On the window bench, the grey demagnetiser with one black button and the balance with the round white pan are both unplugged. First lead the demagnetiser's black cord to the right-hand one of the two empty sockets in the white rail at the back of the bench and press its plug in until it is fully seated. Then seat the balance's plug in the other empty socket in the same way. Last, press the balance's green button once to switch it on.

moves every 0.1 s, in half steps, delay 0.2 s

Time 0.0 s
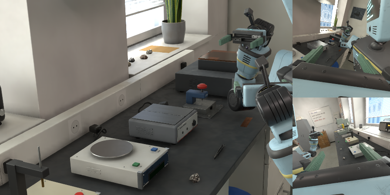C518 R575589654438507422422501562110e595660712 L569593543508508599600498492110e601655476

hold
R499502502501498498500
R493506506503496493500
R477516516504488483500
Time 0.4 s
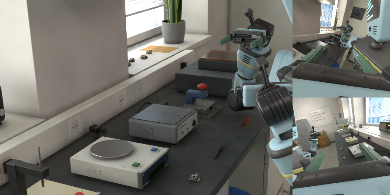C518 R575589654439507421421501562110e595660712 L569593543508507599600498492110e601655476

R457528527505478470500
R441536539505472460500
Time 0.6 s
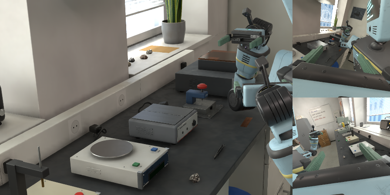C518 R573590655442512419419505559110e595660712 L569593543508507599600498492110e601655476

R432540545504470456500
R429542548501472452500
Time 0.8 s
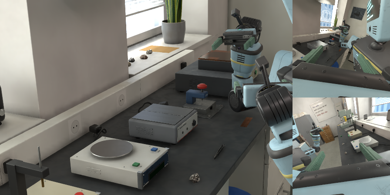C518 R566594659454521414415517550110e596659712 L569593543508507599600498492110e601655476

R427542548501476451500
R429542550501482444500
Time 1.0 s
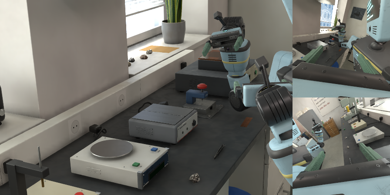C518 R559599664469529410414532540110e597657714 L569593543508507599600498492110e601655476

R434542551499492436500
R440542549500502430500
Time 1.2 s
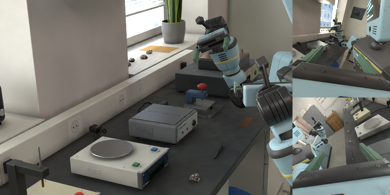C518 R551603670483534408419549533110e598652717 L569593543508507599600498492110e601655476

R444540548501508428496
R446538548503514425500
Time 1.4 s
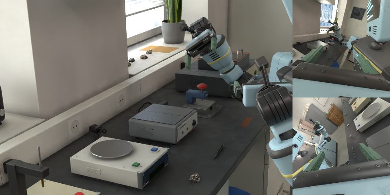C518 R544608675492537407435568533110e598646719 L569593543508507599600498492110e601655476

R447538547504520423492
R453540544508524422500
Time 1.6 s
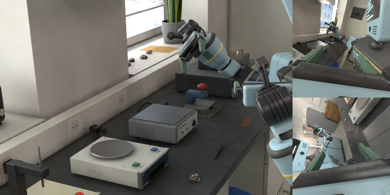C518 R538612681499539408458583536106e599638721 L569593543508507599600498492110e601655476

R457538543509530424493
R459536545509536426500
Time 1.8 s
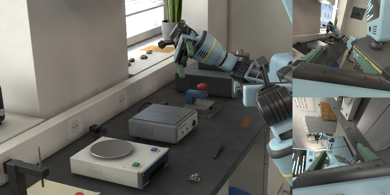C518 R533617685504541409488591540098e599628723 L569593543508507599600498492110e601655476

R461538544512538427493
R465536541512540429500
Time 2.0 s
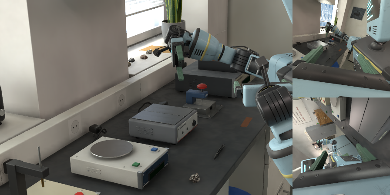C518 R528620690504543410519588543091e598618722 L569593543508507599600498492110e601655476

R466536539513544431493
R470536540512548436500
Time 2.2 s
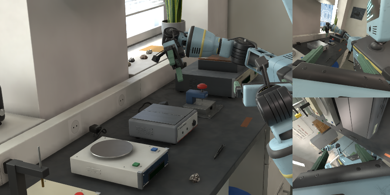C518 R524624695503546411548577542084e595609720 L569593543508507599600498492110e601655476

R474534539512550438493
R478534538512552440500
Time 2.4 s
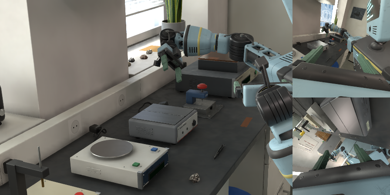C518 R521628699499550413573560534077e593605719 L569593543508507599600498492110e601655476

R480532536513554443492
R482532537514556447500
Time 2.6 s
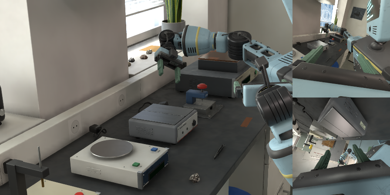C518 R518632703495554416590539520070e591604717 L569593543508507599600498492110e601655476

R486532536515558449493
R488532536513560452500
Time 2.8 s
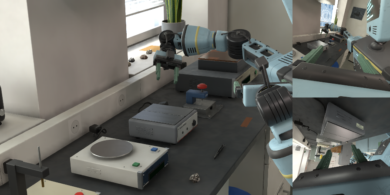C518 R516635707489560421598520501062e592602717 L569593543508507599600498492110e601655476

R490530535512562456495
R494530536513562460500
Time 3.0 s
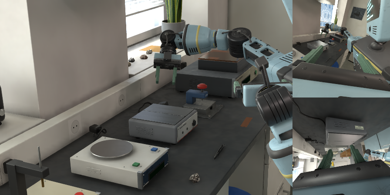C518 R515639711483567427598502479055e593601717 L569593543508507599600498492110e601655476

R498528535514562462500
R500528535516564465500
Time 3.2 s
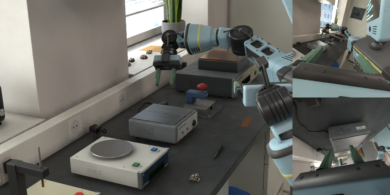C518 R514642715478573435589489457050e596598718 L569593543508507599600498492110e601655476

R502528536517566469500
R505526538516568474500
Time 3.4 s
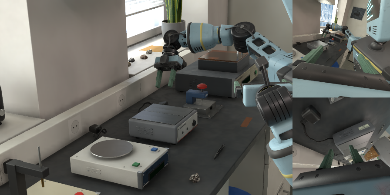C518 R514646719474580446574481436050e598593717 L569593543508507599600498492110e601655476

R509524537515568476500
R510524535518568479500
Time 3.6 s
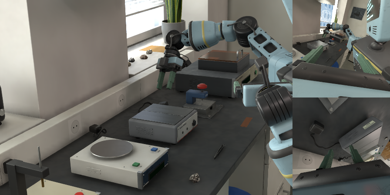C518 R514648723470586458553478418050e600587715 L569593543508507599600498492110e601655476

R514524534519566483500e502442465
R516520531520564489500e497444460
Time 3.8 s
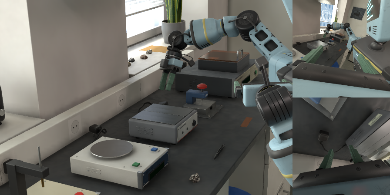C518 R515651727468590472529481406050e600581712 L569593543508507599600498492110e601655476

R514518532519560493500
R512516524518552496500
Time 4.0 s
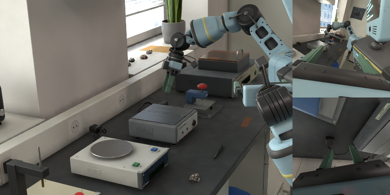C518 R517654731467593486504487401050e600575708 L569593543508507599600498492110e601655476

R508514517514540499500
R502508510508524500500
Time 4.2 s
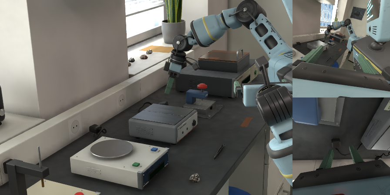C518 R518655733467594499484493402050e598570702 L569593543508507599600498492110e601655476

R501504506504512501500
hold
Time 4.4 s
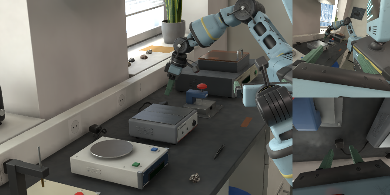C518 R519656735467594506474497404050e596568699 L569593543508507599600498492110e601655476

R500502500
R498500500500500500500
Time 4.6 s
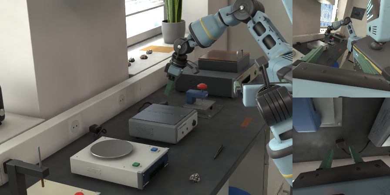C518 R519657735467594508472498404050e596567698 L569593543508507599600498492110e601655476

hold
R500500500
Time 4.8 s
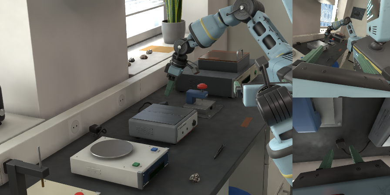C518 R519657735467594508472498404050e595567698 L569593543508507599600498492110e601655476

R498508500
R492518502502500500500
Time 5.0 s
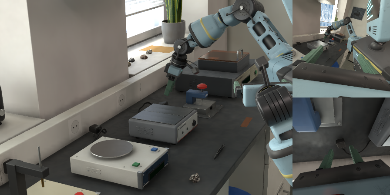C518 R519657735467594508472498404050e595567698 L569593543508507599600498492110e601655476

R485534506502502501500
R479546507502502501500
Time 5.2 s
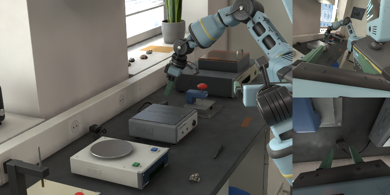C518 R518658735467594508472498404050e594568698 L569593543508507599600498492110e601655476

R479550507e464528502
R483542506
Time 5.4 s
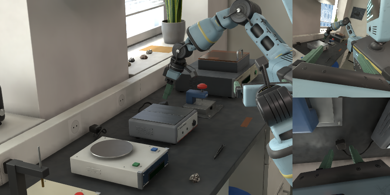C518 R516664736466594509471499404050e591571699 L569593543508507599600498492110e601655476

R488532503
R493520504
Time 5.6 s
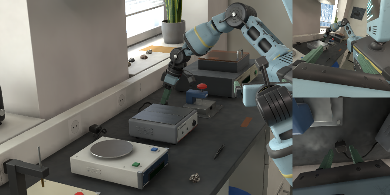C518 R514668737467594509471499404050e587574699 L569593543508507599600498492110e601655476

R496510501
R498504500
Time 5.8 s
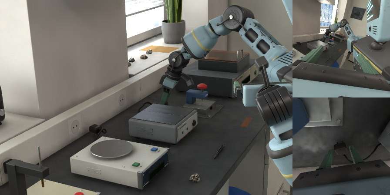C518 R513671737466594509471499404050e586576700 L569593543508507599600498492110e601655476

hold
R500500500500500500472
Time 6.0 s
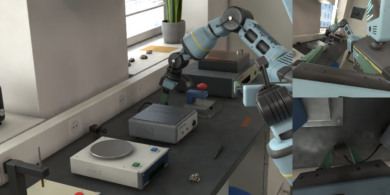C518 R512671737466594509471499404050e586576700 L569593543508507599600498492110e601655476

hold
hold
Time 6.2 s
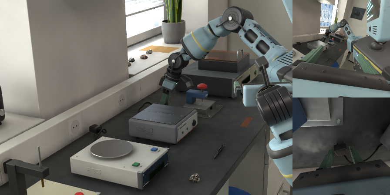C518 R512671737466594509471499404048e586576700 L569593543508507599600498492110e601655476

hold
hold
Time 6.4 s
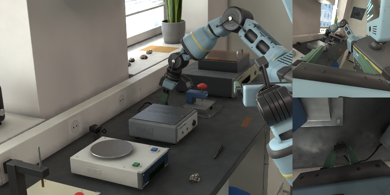C518 R512671737466594509471499404035e586576700 L569593543508507599600498492110e601655476

hold
R500496500
R500486498502498500500
R498460490509482502500
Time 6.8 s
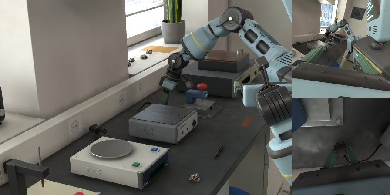C518 R512671737466594509471499404035e586576700 L569593543508507599600498492110e601655476

R498438484515462503500
R497432480524444505500
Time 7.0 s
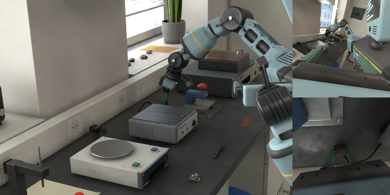C518 R512669737466594510473500404035e587574699 L569593543508508599600498492110e601655476

R497442480530432507500
R495454481535426508500
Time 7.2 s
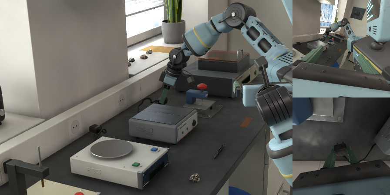C518 R512662735463592510490507401035e592570698 L569593543508507599600498492110e601655476

R494464483537424508500
R494472483537426510500
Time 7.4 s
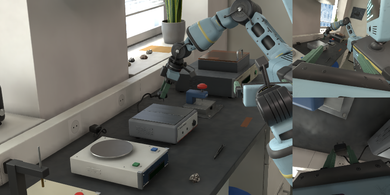C518 R512656733457590511516520403035e598567700 L569593543508507599600498492110e601655476

R494478485540428511500
R494480485542428511500e549518534
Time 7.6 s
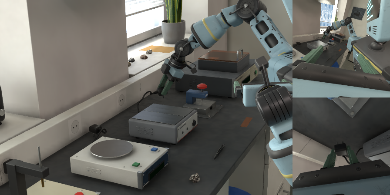C518 R511652731451586511541534415035e603567702 L569593543508507599600498492110e601655476

R494482485544430510500
R493486487544432512500
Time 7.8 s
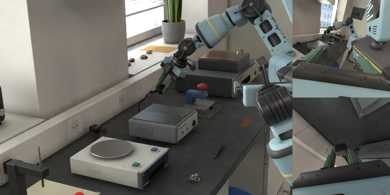C518 R511650729444582510560548436035e608569706 L569593543508507599600498492110e601655476

R493488489546432514500
R493490489548434513500
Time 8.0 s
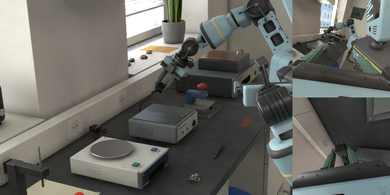C518 R510648728438578508571560462035e613572709 L569593543508507599600498492110e601655476

R491492490551436515500
R489492490553440514500
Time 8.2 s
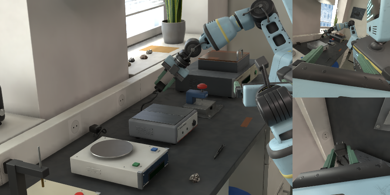C518 R509646727432574505573568492035e617576713 L569593543508507599600498492110e601655476

R490494492553442516500
R488496493555442516500
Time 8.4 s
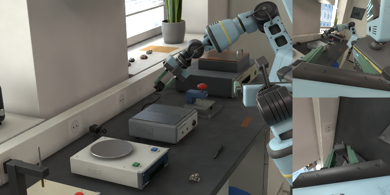C518 R509646726427569503567570523035e620580716 L569593543508507599600498492110e601655476

R488498495556444518500
R487498497558448517500
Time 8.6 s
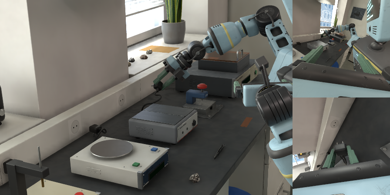C518 R507645725423564500555567550035e623586720 L569593543508507599600498492110e601655476

R483500498560452519500
R480504501564456518500
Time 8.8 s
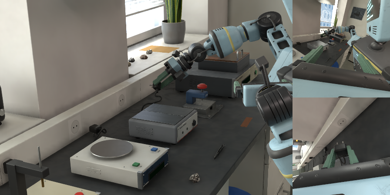C518 R506644724419559497538557573035e625592722 L569593543508507599600498492110e601655476

R478510501566458517500
R473514506559468515500e483524506
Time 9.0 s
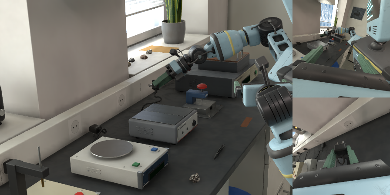C518 R504645724416554495520540589035e625596724 L569593543508507599600498492110e601655476

R469518509550480513500e474512502
R471520509532492507500e474512502
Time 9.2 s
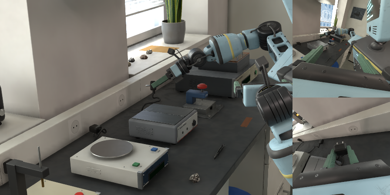C518 R502646724413549495505518598035e623599725 L569593543508507599600498492110e601655476

R476518510513506501500e476522504
R476518512502514500500e481538507
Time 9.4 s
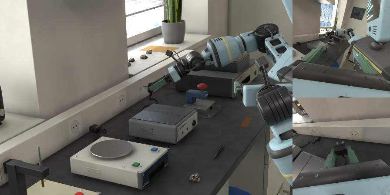C518 R498648725412547498498501600035e620601725 L569593543508508599600498492110e601655476

R465530518499526496500e467558508
R451542526496542493500
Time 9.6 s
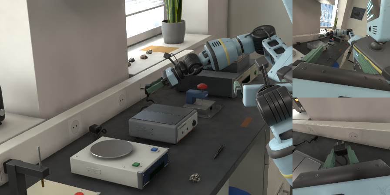C518 R496650726412547503502499600035e618604725 L569593543508507599600498492110e601655476

R443550530496550491500
R443552530496548491500
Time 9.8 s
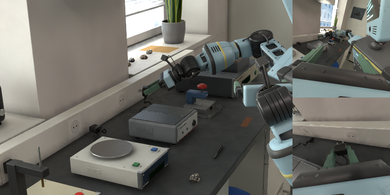C518 R492654729414549512513499599035e612612726 L569592543508507599600498492110e602655476

R451542526498540492500
R460532522499528494500
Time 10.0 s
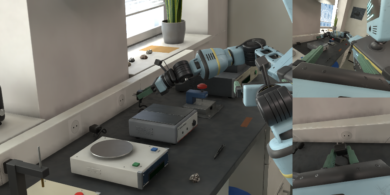C518 R485659732419552527532500595035e603619724 L569593543508508599600498492110e602655476

R473520515500516498500
R485508508502508500500
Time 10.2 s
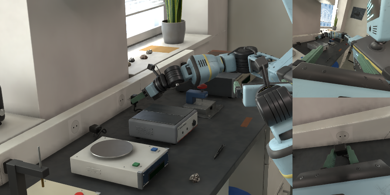C518 R480664735425555537544500590035e596625722 L569593543508508599600498492110e602655476

hold
R498502500
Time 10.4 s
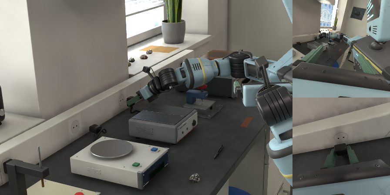C518 R478666736427555540548500588035e594626721 L569593543508508599600498492110e602655476

hold
hold
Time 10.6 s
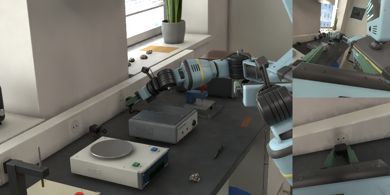C518 R477665736427555541549499587035e593627721 L569593543508507599600498492110e602655476

R499500504
R494502510499500502500
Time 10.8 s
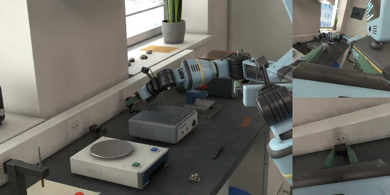C518 R477666736427555541549499587035e593627720 L569593543508507599600498492110e602655476

R489502513
R487502513
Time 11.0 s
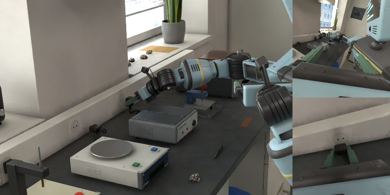C518 R477666737427555541549500587035e593627720 L569593543508507599600498492110e602655476

R482500512
R480500513
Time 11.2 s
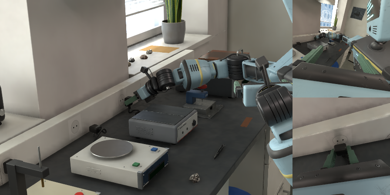C518 R475666739427555541549501587035e592628720 L569593543508507599600498492110e602655476

R480502513
R478502513
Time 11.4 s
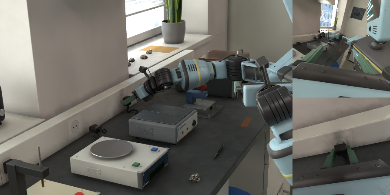C518 R473665740427555541549501587035e590629719 L569593543508507599600498492110e602655476

R477502514
R475502514
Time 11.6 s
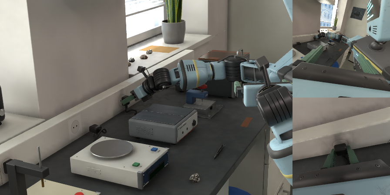C518 R472665741427555541549500587035e589630718 L569593542508507599600498492110e602655476

R473502517
R475502516
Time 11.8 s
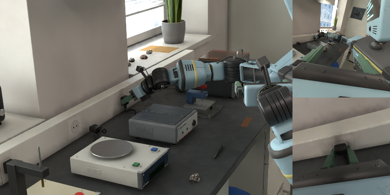C518 R471665741427555541549500587035e587630717 L569592542508507599600498492110e602655476

hold
hold
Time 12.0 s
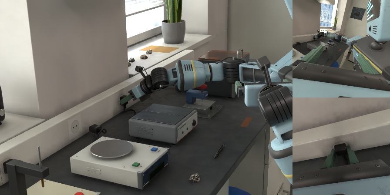C518 R471666741428556541549500587035e587631717 L570592542508507599600498492110e602655476

hold
hold
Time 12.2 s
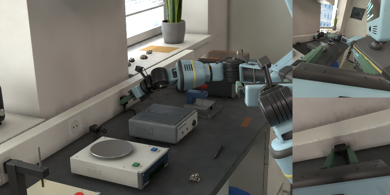C518 R471666741428556541549500587035e587631717 L570592542508507599600498492110e602655476

R482502512
R487502507
R495502503
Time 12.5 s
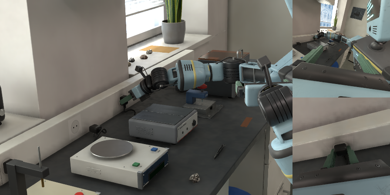C518 R471666741428556541549500587035e587631717 L570592542508507599600498492110e602655476

R502502500
hold
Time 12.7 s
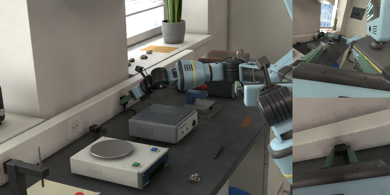C518 R471666741427555541549500587035e588630717 L569592543508507599600498492110e602655476

hold
hold
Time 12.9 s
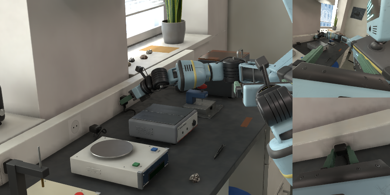C518 R471666741427555541549500587035e588630718 L568593543508507599600498492110e602655476

R504502499500500500515
hold
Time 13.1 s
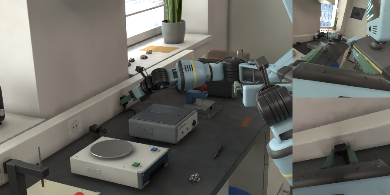C518 R471666741427555541549500587035e588630717 L569593543508507599600498492110e602655476

hold
hold
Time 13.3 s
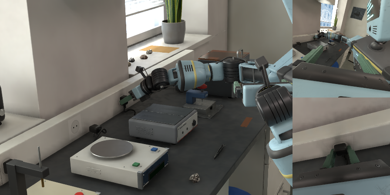C518 R471666741427555541549500587050e588630718 L569593543508507599600498492110e602655476

hold
hold
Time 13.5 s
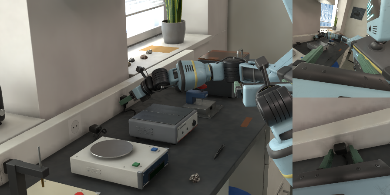C518 R471666741427555541549500587050e588630718 L569593543508507599600498492110e602655476

R503496497
R509490494
R523480486496500501500
R533472476492498500500
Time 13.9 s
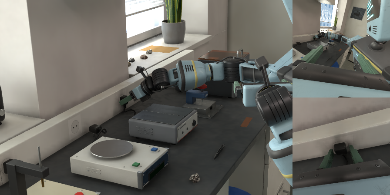C518 R472665741427555541549500587050e589629718 L569593543508507599600498492110e602655476

R525470457474496502500
R510472440457492502500
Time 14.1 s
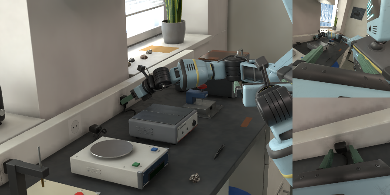C518 R475663739427555540549502587050e593626720 L568593543508507599600498492110e602655476

R496476429449488502500
R486482423447486500500
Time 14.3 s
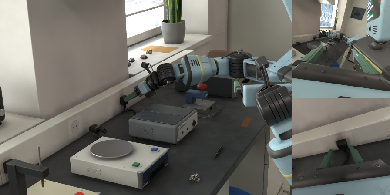C518 R477660733425559531547513587050e595624721 L569593543508507599600498492110e602655476

R481484418446486498500
R477484413450484495500
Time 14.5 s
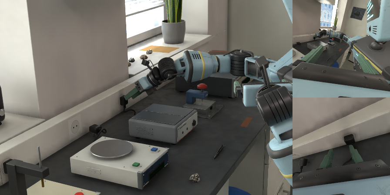C518 R476657725424563516543530585050e595624721 L569593543508507599600498492110e602655476

R474482406453480491500
R470482400458478487500
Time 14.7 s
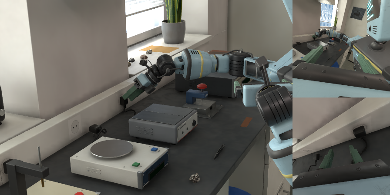C518 R474655716424565499539546580050e592626720 L569593543508507599600498492110e602655476

R467484395467480483500
R465490393481484480500e419514445
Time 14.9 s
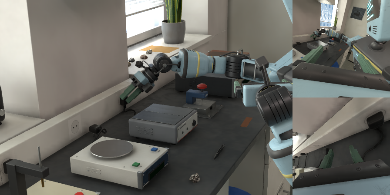C518 R471653706428566481534558574050e586629716 L569593543508507599600498492110e602655476

R459496397499492478500e417500435
R459502407517500477500
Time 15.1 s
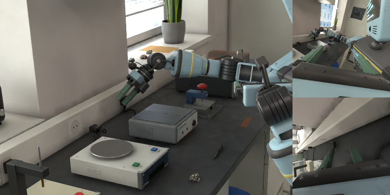C518 R468652694434568469533564569050e577630710 L569593543508508599600498492110e602655476

R464508426532508480500
R469512448543516484500
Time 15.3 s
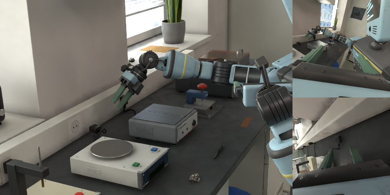C518 R463652683441574469537559571050e568629702 L569593543508508599600498492110e601655476

R473512465549522489500
R478510474550522494500
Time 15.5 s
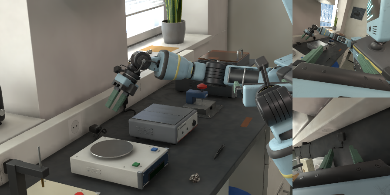C518 R459653676446582482544546577050e561628695 L569593543508507599600498492110e601655476

R482510484549520497500
R486510491545516500500
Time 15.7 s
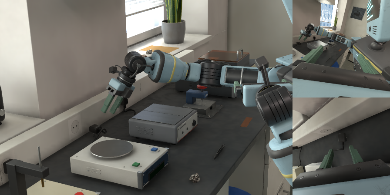C518 R457654672449586502552529580050e556626688 L569593543508507599600498492110e601655476

R487512497537508501500
R488514503529502501500
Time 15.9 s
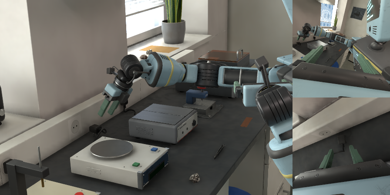C518 R455655671450584521558514580050e553625682 L569593543508507599600498492110e601655476

R491512504516500500500
R494508501
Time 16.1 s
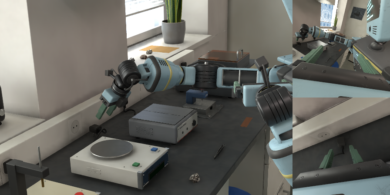C518 R453657670450580533560504580050e552625679 L569593543508507599600498492110e601655476

R498504500
R500502500500500500500
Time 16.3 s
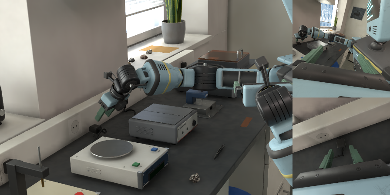C518 R453658671450579537560500580050e551626678 L569593543508507599600498492110e601655476

hold
hold
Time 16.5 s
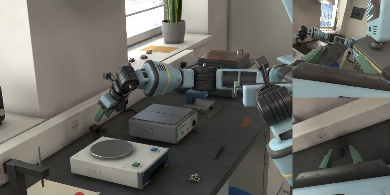C518 R452658671450579537560500580050e551626678 L569593543508507599600498492110e601655476

R495510505
R488522509
R478538513498502500500
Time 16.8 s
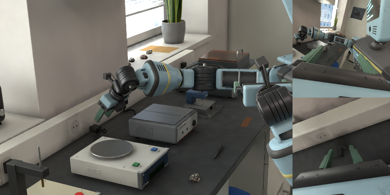C518 R452658671450579537560500580050e551626677 L569593543508507599600498492110e601655476

R473546517
R476542518
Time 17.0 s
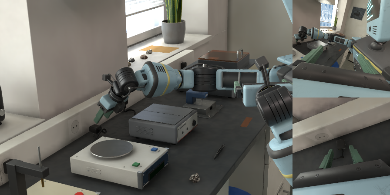C518 R451661672450579537560501580050e550627675 L569593543508507599600498492110e601655476

R481532515500500502500
R486522511
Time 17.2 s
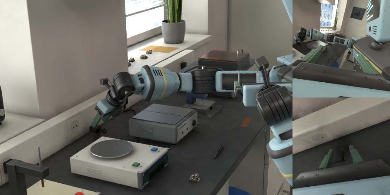C518 R448667674451579536561501580050e549629672 L569593543508507599600498492110e601655476

R491516506
hold
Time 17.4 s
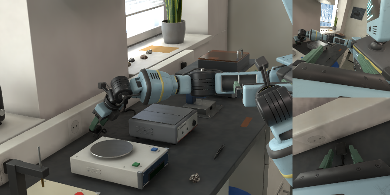C518 R446670676450579537561501580050e549630670 L569593543508507599600498492110e601655476

R498502500
R500498500500500500472
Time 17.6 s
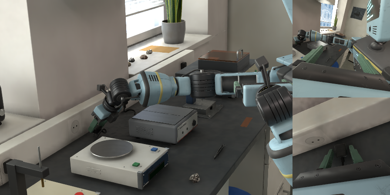C518 R445671676450579537561501580050e548630669 L569593543508507599600498492110e601655476

hold
R500500500
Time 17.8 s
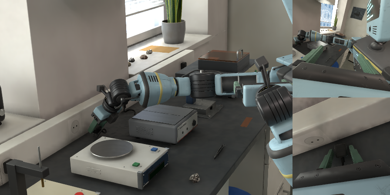C518 R445671676450579537561501580050e548630669 L569593543508507599600498492110e601655476

hold
hold
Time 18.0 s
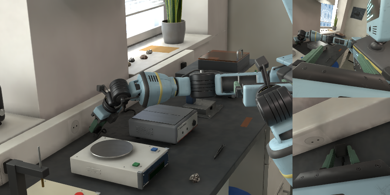C518 R445671676450579537560501580035e548630669 L569593543508507599600498492110e601655476

hold
R506496492500508500500
R514492482500514500500
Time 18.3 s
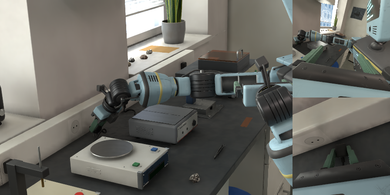C518 R445671676450579537561501580035e548630669 L569593543508507599600498492110e601655476

R522490470500522500500
R531492464500530500500
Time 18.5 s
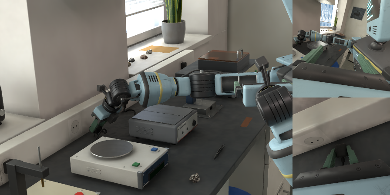C518 R446671675452579538564501577035e548630669 L569593543508507599600498492110e601655476

R539494458500536500500
R547496456500540500500
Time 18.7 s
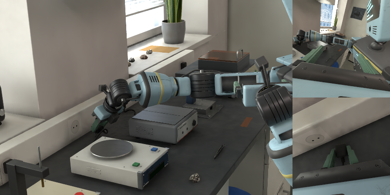C518 R449670672455579543570501571035e548629667 L569593543508507599600498492110e601655476

R553498455500542500500
R555500456500544500500
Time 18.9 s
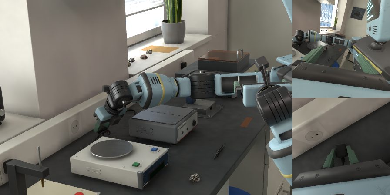C518 R453669667462579549580501560035e547630665 L569593543508507599600498492110e601655476

R558502460500544500500
R557504464500542498500e497494478
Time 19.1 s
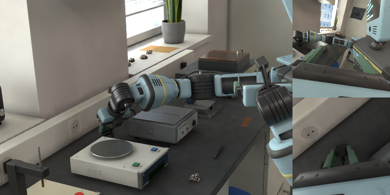C518 R459669663470578554588502547035e546630662 L569593543508507599600498492110e601655476

R554506469500538498500e498490484
R548504476500532500500e498492492
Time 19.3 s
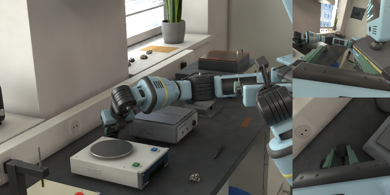C518 R465669658479578558595502532035e546630660 L569593543508507599600498492110e601655476

R537508483500524500500e499496494
R526510490500518498511e501498496
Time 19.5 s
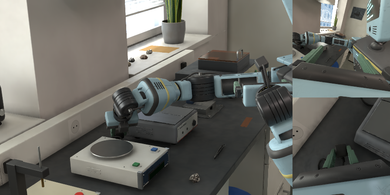C518 R471670655487578561598502519035e546629659 L569593543508507599600498492110e601655476

R515506494500510498500
R505502497
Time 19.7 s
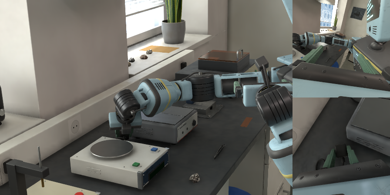C518 R475671654492578562599502511035e546629658 L569592543508507599600498492110e601655476

hold
hold
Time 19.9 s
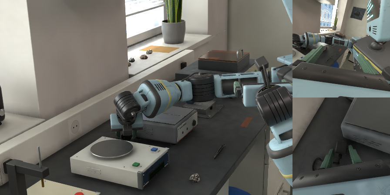C518 R476671653494578562600501508046e546629658 L569593543508507599600498492110e601655476

hold
R500502500492504500506
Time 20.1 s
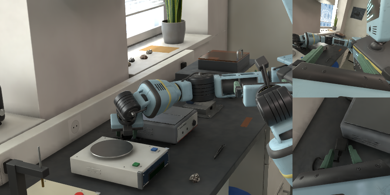C518 R476671653494578562600501508046e546629658 L569593543508507599600498492110e601655476

R500502502484510500500
R499500504473516500500
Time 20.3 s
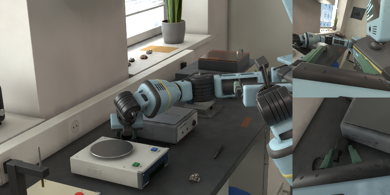C518 R476671653494579561600501508046e546629658 L569593543508507599600498492110e601655476

R501502504466520502500
R501502506458524504500
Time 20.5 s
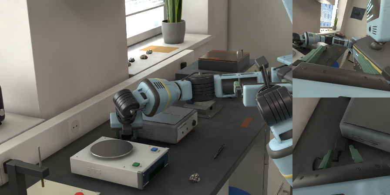C518 R476671653497583555600501503052e546628659 L569593543508507599600498492110e601655476

R501502506452528507500
R499502504449528510500
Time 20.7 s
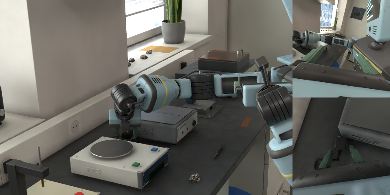C518 R476672654500590543600502495052e546628662 L569593543508507599600498492110e601655476

R501502504449526512500
R499502504450524514500
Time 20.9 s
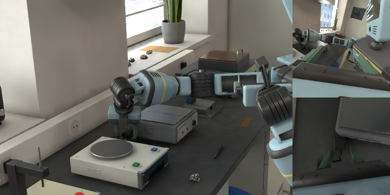C518 R476672654501597525599503483052e548629668 L569593543508507599600498492110e601655476

R499500504452520515500
R499500504459516516500
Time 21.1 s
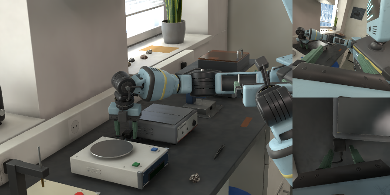C518 R476672655498600506596504473052e551631675 L569593543508507599600498492110e601655476

R501500504464512515500
R500500502472508511500
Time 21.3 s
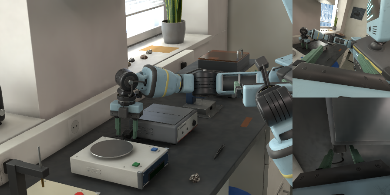C518 R476672655492599489594504465052e554634682 L569593543508507599600498492110e601655476

R500500502481504508470
hold
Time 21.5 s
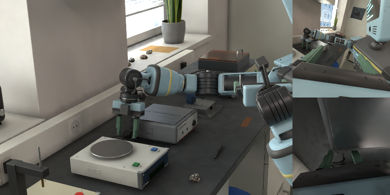C518 R476672656486596478592504461052e557636687 L569593543508507599600498492110e601655476

hold
hold
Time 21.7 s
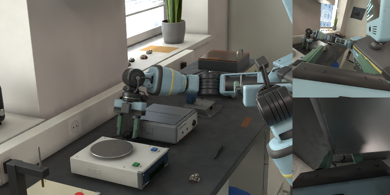C518 R476672656483595473591505460039e558637689 L569593543508507599600498492110e601655476

hold
hold
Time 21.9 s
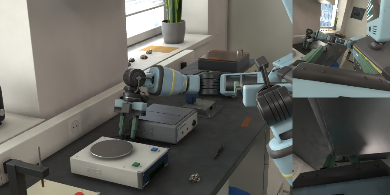C518 R476672656483595472591505460035e558637689 L569593543508507599600498492110e601655476

R500496500
R498490500502500500500
R488474501512500499500
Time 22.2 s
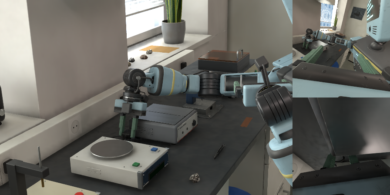C518 R476672656483595473591505460035e558637689 L569593543508507599600498492110e601655476

R478462501526496496500
R465466500542490494500
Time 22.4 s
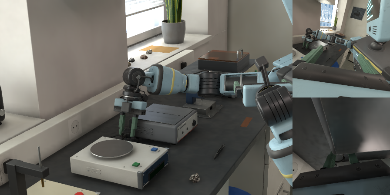C518 R475669656484596476592506460035e557635687 L569593543508508599600498492110e601655476

R457480502554482495500
R454488507560474500500
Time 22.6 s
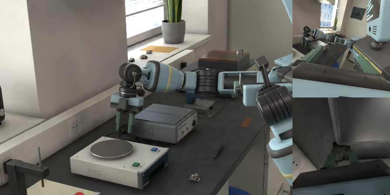C518 R471666656487598489593509464035e552630679 L569593543508508599600498492110e601655476

R453490511558468503500
R454494513557462505500
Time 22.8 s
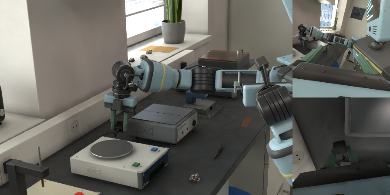C518 R467664657487599509596515476035e548625668 L569593543508507599600498492110e601655476

R451496511555458508500
R451502511554454510500
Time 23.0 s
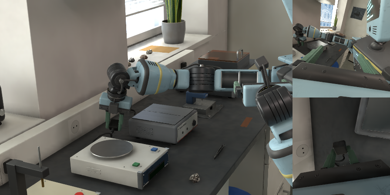C518 R462664658483595528598519493035e546622659 L569593543508507599600498492110e601655476

R451502510550450511500
R451506510548448511500
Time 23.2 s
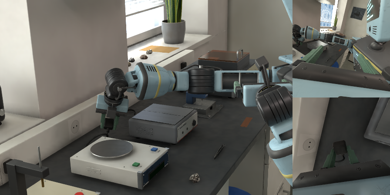C518 R457664659474587542597522514035e545623656 L569593543508507599600498492110e601655476

R453506509546448514500
R453508509544448514500
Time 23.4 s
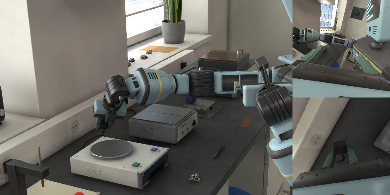C518 R451664661462577551591521536035e545625657 L569593543508507599600498492110e601655476

R455508509542448513500
R458510506538450514500
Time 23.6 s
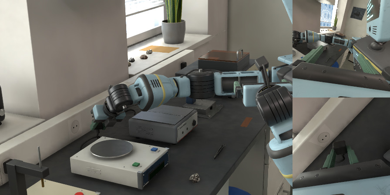C518 R446665662447565555581518557035e546627661 L569593543508507599600498492110e601655476

R460508505534454515500
R468506505527464512500
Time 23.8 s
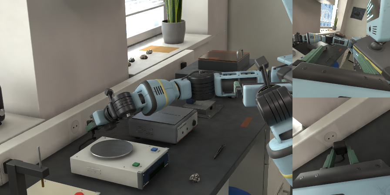C518 R441666662434554552568511573035e547629666 L569593543508507599600498492110e601655476

R479504505518474508500
R488502503512484505500
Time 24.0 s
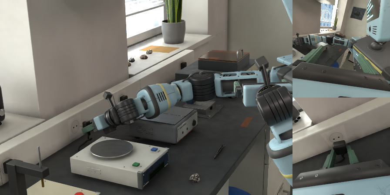C518 R438666663425545548556506583035e548631669 L569593543508507599600498492110e601655476

R494500501505492503500
R496500501502496501500
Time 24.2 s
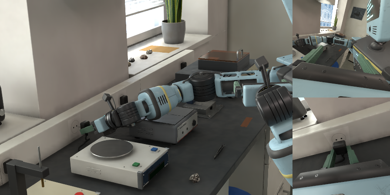C518 R436667664421542545550502587035e549631671 L569593543508507599600498492110e601655476

hold
hold
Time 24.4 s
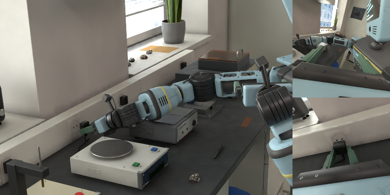C518 R436666664420541544548502587035e549632671 L569593543508507599600498492110e601655476

hold
R498502500
R494506501500498502500
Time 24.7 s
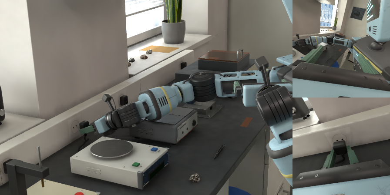C518 R436667664420541544548502588035e549632671 L569593543508507599600498492110e601655476

R491508504500496502500
R489506507
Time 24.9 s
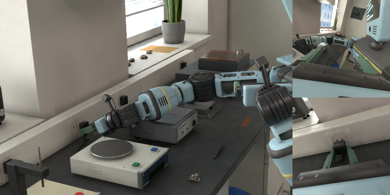C518 R435667664419540543548502588035e549632671 L569593543508507599600498492110e601655476

R489502507
R487500505e494492483
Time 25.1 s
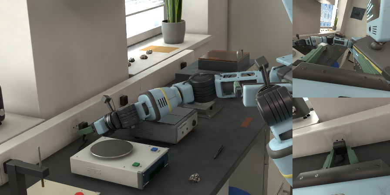C518 R434668665419540542547502588035e549632670 L569593543508507599600498492110e601655476

R485500508e493490481
R484500510e493494479
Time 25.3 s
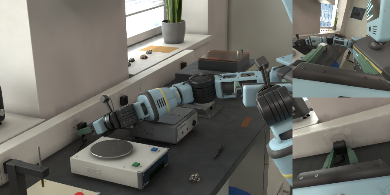C518 R433668665419540542547502588035e548632668 L569593543508507599600498492110e601655476

R482500510
R478500513
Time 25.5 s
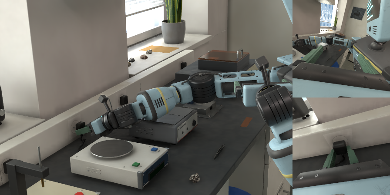C518 R431668666419540542547502588035e548631666 L569593543508507599600498492110e601655476

R477500514
R477500514
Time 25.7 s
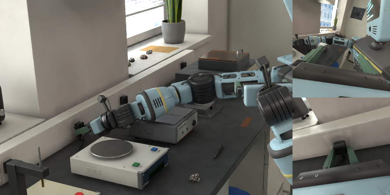C518 R430668667419540543547501588035e547631664 L569593543508507599600498492110e601655476

R475500514
R475500516
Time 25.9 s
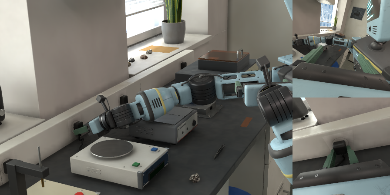C518 R430668667419540543548501588035e547632662 L570592542508507599600498492110e601655476

hold
R480498513
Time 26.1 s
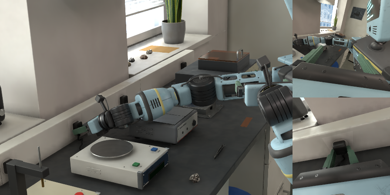C518 R429668667419540543548501588035e546632660 L570592542508507599600498492110e601655476

hold
hold
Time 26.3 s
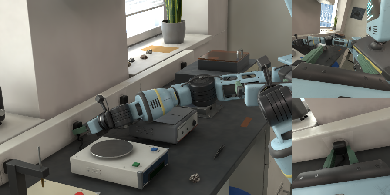C518 R429668667419540544548501588035e546632660 L570592542508507599600498492110e601655476

R486498510
R491498506
R499498502
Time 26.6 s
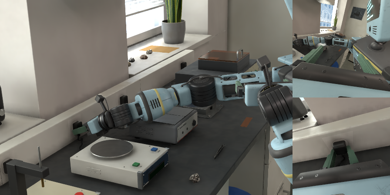C518 R429668667419540544548501588035e546632661 L569592542508507599600498492110e601655476

R502498500
R504498499
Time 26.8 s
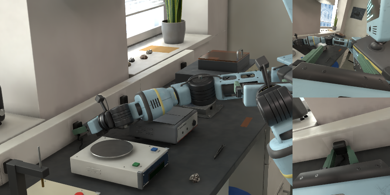C518 R429668667419540543548501588035e547632662 L568593543508507599600498492110e601655476

hold
hold
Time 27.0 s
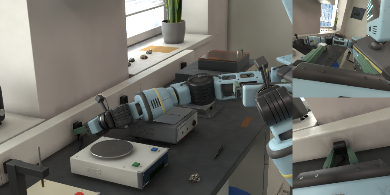C518 R429668667419540543547501588035e547632663 L568593543508507599600497492110e601655476

R502498500500500500500
hold
hold
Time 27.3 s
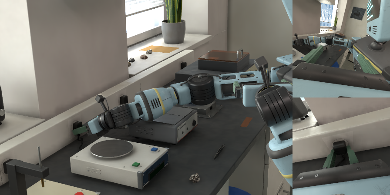C518 R429668667419540543547501588035e547632663 L568593543508507599600498492110e601655476

hold
R500500500
hold
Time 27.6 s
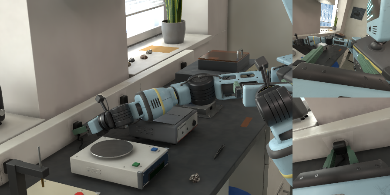C518 R429668667419540543547501588035e547632663 L568593543508507599600498492110e601655476

hold
hold
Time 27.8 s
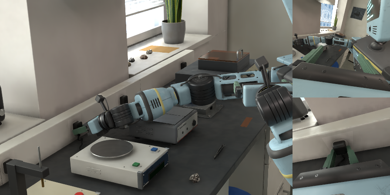C518 R429668667419540543547501588035e547632662 L569593543508507599600498492110e601655476

R500500500500500500515
hold
hold
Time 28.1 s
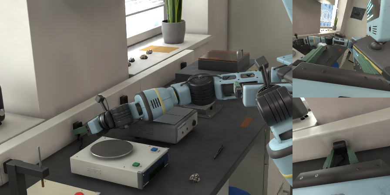C518 R429668667419540543547501588036e547632662 L569593543508507599600498492110e601655476

hold
hold
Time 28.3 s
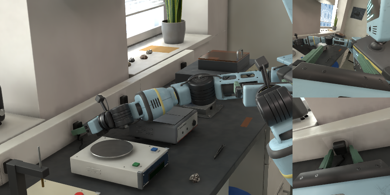C518 R429668667419540543547501588050e547632662 L569593543508507599600498492110e601655476

hold
R507496496
R515490492498498500500
R529476485
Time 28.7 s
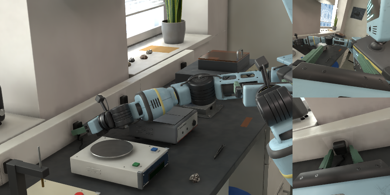C518 R429668667419540543547501588050e547631664 L569593543508507599600498492110e601655476

R543464473497498497500
R558452451497490488500
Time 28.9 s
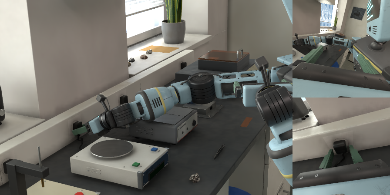C518 R431666666419540542547502588050e548630669 L569593543508507599600498492110e601655476

R568448431498482482492
R574456415499476478500
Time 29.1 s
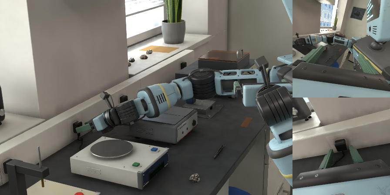C518 R437662662419542540545502589050e550626675 L569593543508507599600498492110e601655476

R574466406500470473480e512460526
R575474400499466471500
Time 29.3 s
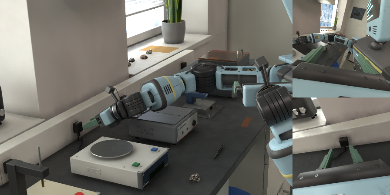C518 R444656654419548534538499592042e552622680 L569593543508507599600498492110e601655476

R574480396499464471484
R574484394500462473500
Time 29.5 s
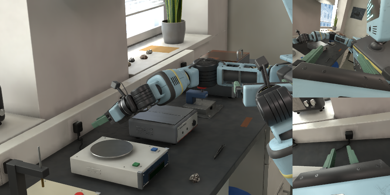C518 R453653644421556524527496596027e553618682 L569593543508507599600498492110e602655476

R573486392502460475487
R571488393503460477500e494476483
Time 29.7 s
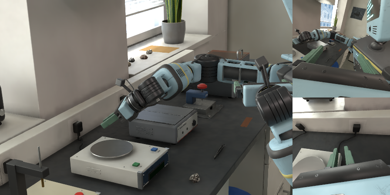C518 R461651632424564513513494599012e554616682 L569593543508507599600498492110e602655476

R571492391501458477500
R570494389501458477500
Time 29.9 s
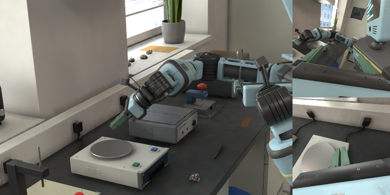C518 R469649621429570503497493600000e553614681 L569593543508507599600498492110e602655476

R569498391501458479500
R563500395500460482500
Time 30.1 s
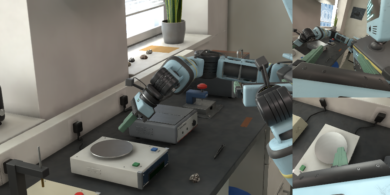C518 R477648609435576493481493598000e552612678 L569593543508507599600498492110e602655476

R555504403498464482500e486492460
R539508423497470486500
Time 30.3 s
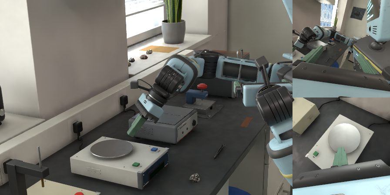C518 R484648597443580483465495594000e550612673 L569593543508507599600498492110e602655476

R525510443498476490500
R513510466498486492500
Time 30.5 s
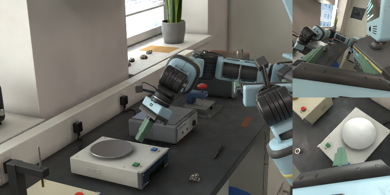C518 R490649587451583476453498588000e549611669 L569593543508507599600498492110e602655476

R504504483499494496500
R501502494
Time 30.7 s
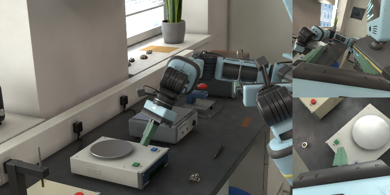C518 R492650582455585472446500584000e548612667 L569593543508507599600498492110e602655476

hold
hold
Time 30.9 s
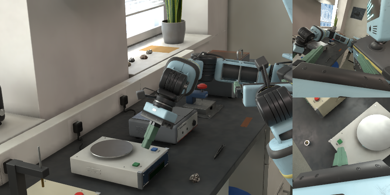C518 R492650580457585471445501584000e548612666 L569593543508507599600498492110e602655476

hold
hold
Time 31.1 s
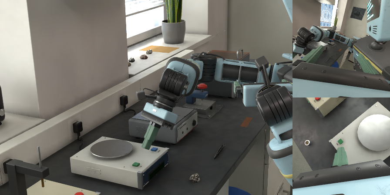C518 R492650580457585471445501584000e548612666 L569593543508507599600498492110e602655476

R493506496
R483514488
R470524478
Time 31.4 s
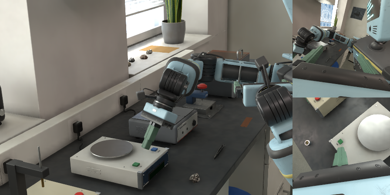C518 R492651580457585471445501584000e548612665 L569593543508507599600498492110e602655476

R461528474
R465530475
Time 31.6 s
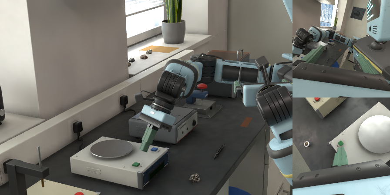C518 R489653578457585471445501584000e547614662 L569593543508508599600498492110e602655476

R475528481
R488524491
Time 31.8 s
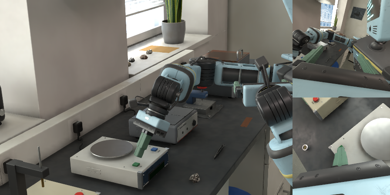C518 R484657575457585471445501584000e546615658 L569593543508507599600498492110e602655476

R495518497
R500514500
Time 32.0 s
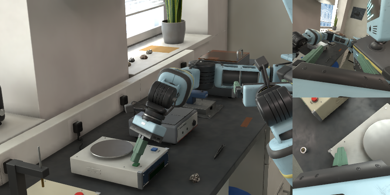C518 R483659574457585471445501584000e545617656 L569593543508507599600498492110e602655476

R500514500
hold
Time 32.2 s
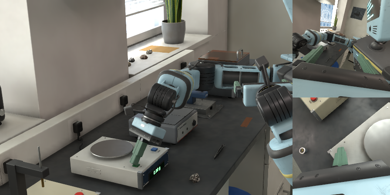C518 R483660574456585471445501584000e545617656 L569592543508508599600498492110e602655476

R500514500
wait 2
R500504500
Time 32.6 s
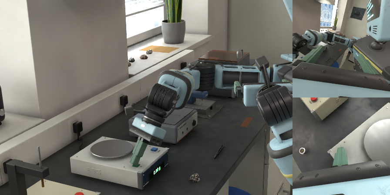C518 R483660574456585471445501584000e545617656 L569593543508507599600498492110e602655476

R502492500500500498512
R507466504
R515442511500500500540
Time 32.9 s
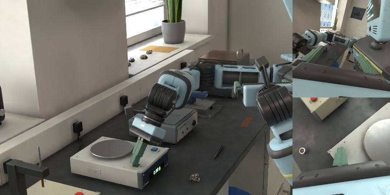C518 R483659574456585471445501584000e545617656 L569593543508507599600498492110e602655476

R527424518500500500530
R535422525502500500540e511456528
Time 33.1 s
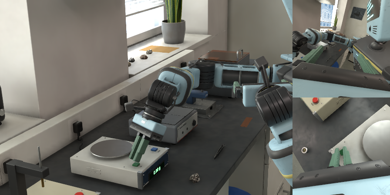C518 R484653575456585470445501584026e546614658 L569593543508507599600498492110e602655476

R537424524502500500530e511458530
R534434523500500500525e513468528
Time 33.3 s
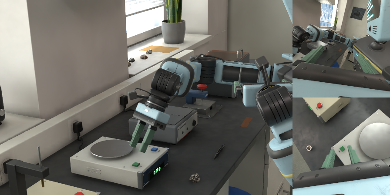C518 R488644577456585471445501584055e547610661 L569593543508507599600498492110e602655476

R527452518e508478519
R515472513e507484513
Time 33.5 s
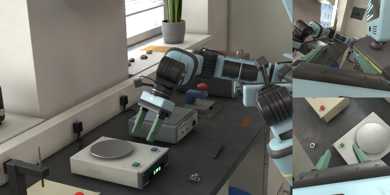C518 R492637580456585471445501584080e548606664 L569592543508507599600498492110e602655476

R507488504e503492505
hold
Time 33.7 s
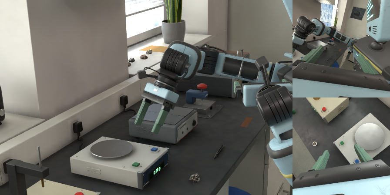C518 R494634581456585471445501584080e549604666 L569593543508507599600498492110e601655476

hold
R498502500
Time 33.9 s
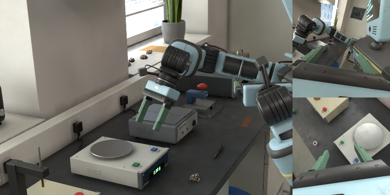C518 R494633581456585471445501584080e549604666 L569592543508507599600498492110e601655476

hold
R500500500
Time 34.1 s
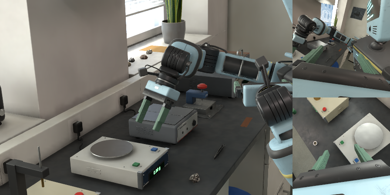C518 R494633581456585471445501584080e549604666 L569593543508507599600498492110e602655476

hold
hold
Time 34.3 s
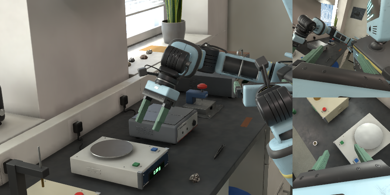C518 R494633581456585471445501584080e549604666 L569593543508507599600498492110e602655476

hold
hold
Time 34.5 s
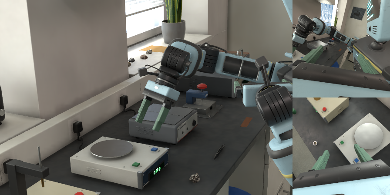C518 R494633581456585471445501584080e549604666 L569593543508507599600498492110e602655476

hold
hold
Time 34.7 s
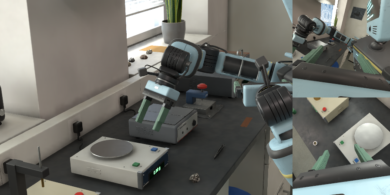C518 R494633581456585471445501584080e549604666 L569593543508507599600498492110e602655476

hold
hold
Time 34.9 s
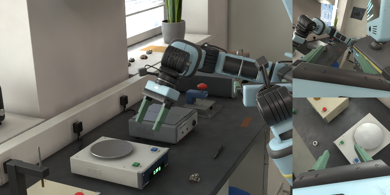C518 R494633581456585471445501584080e549604666 L569593543508507599600498492110e602655476

done
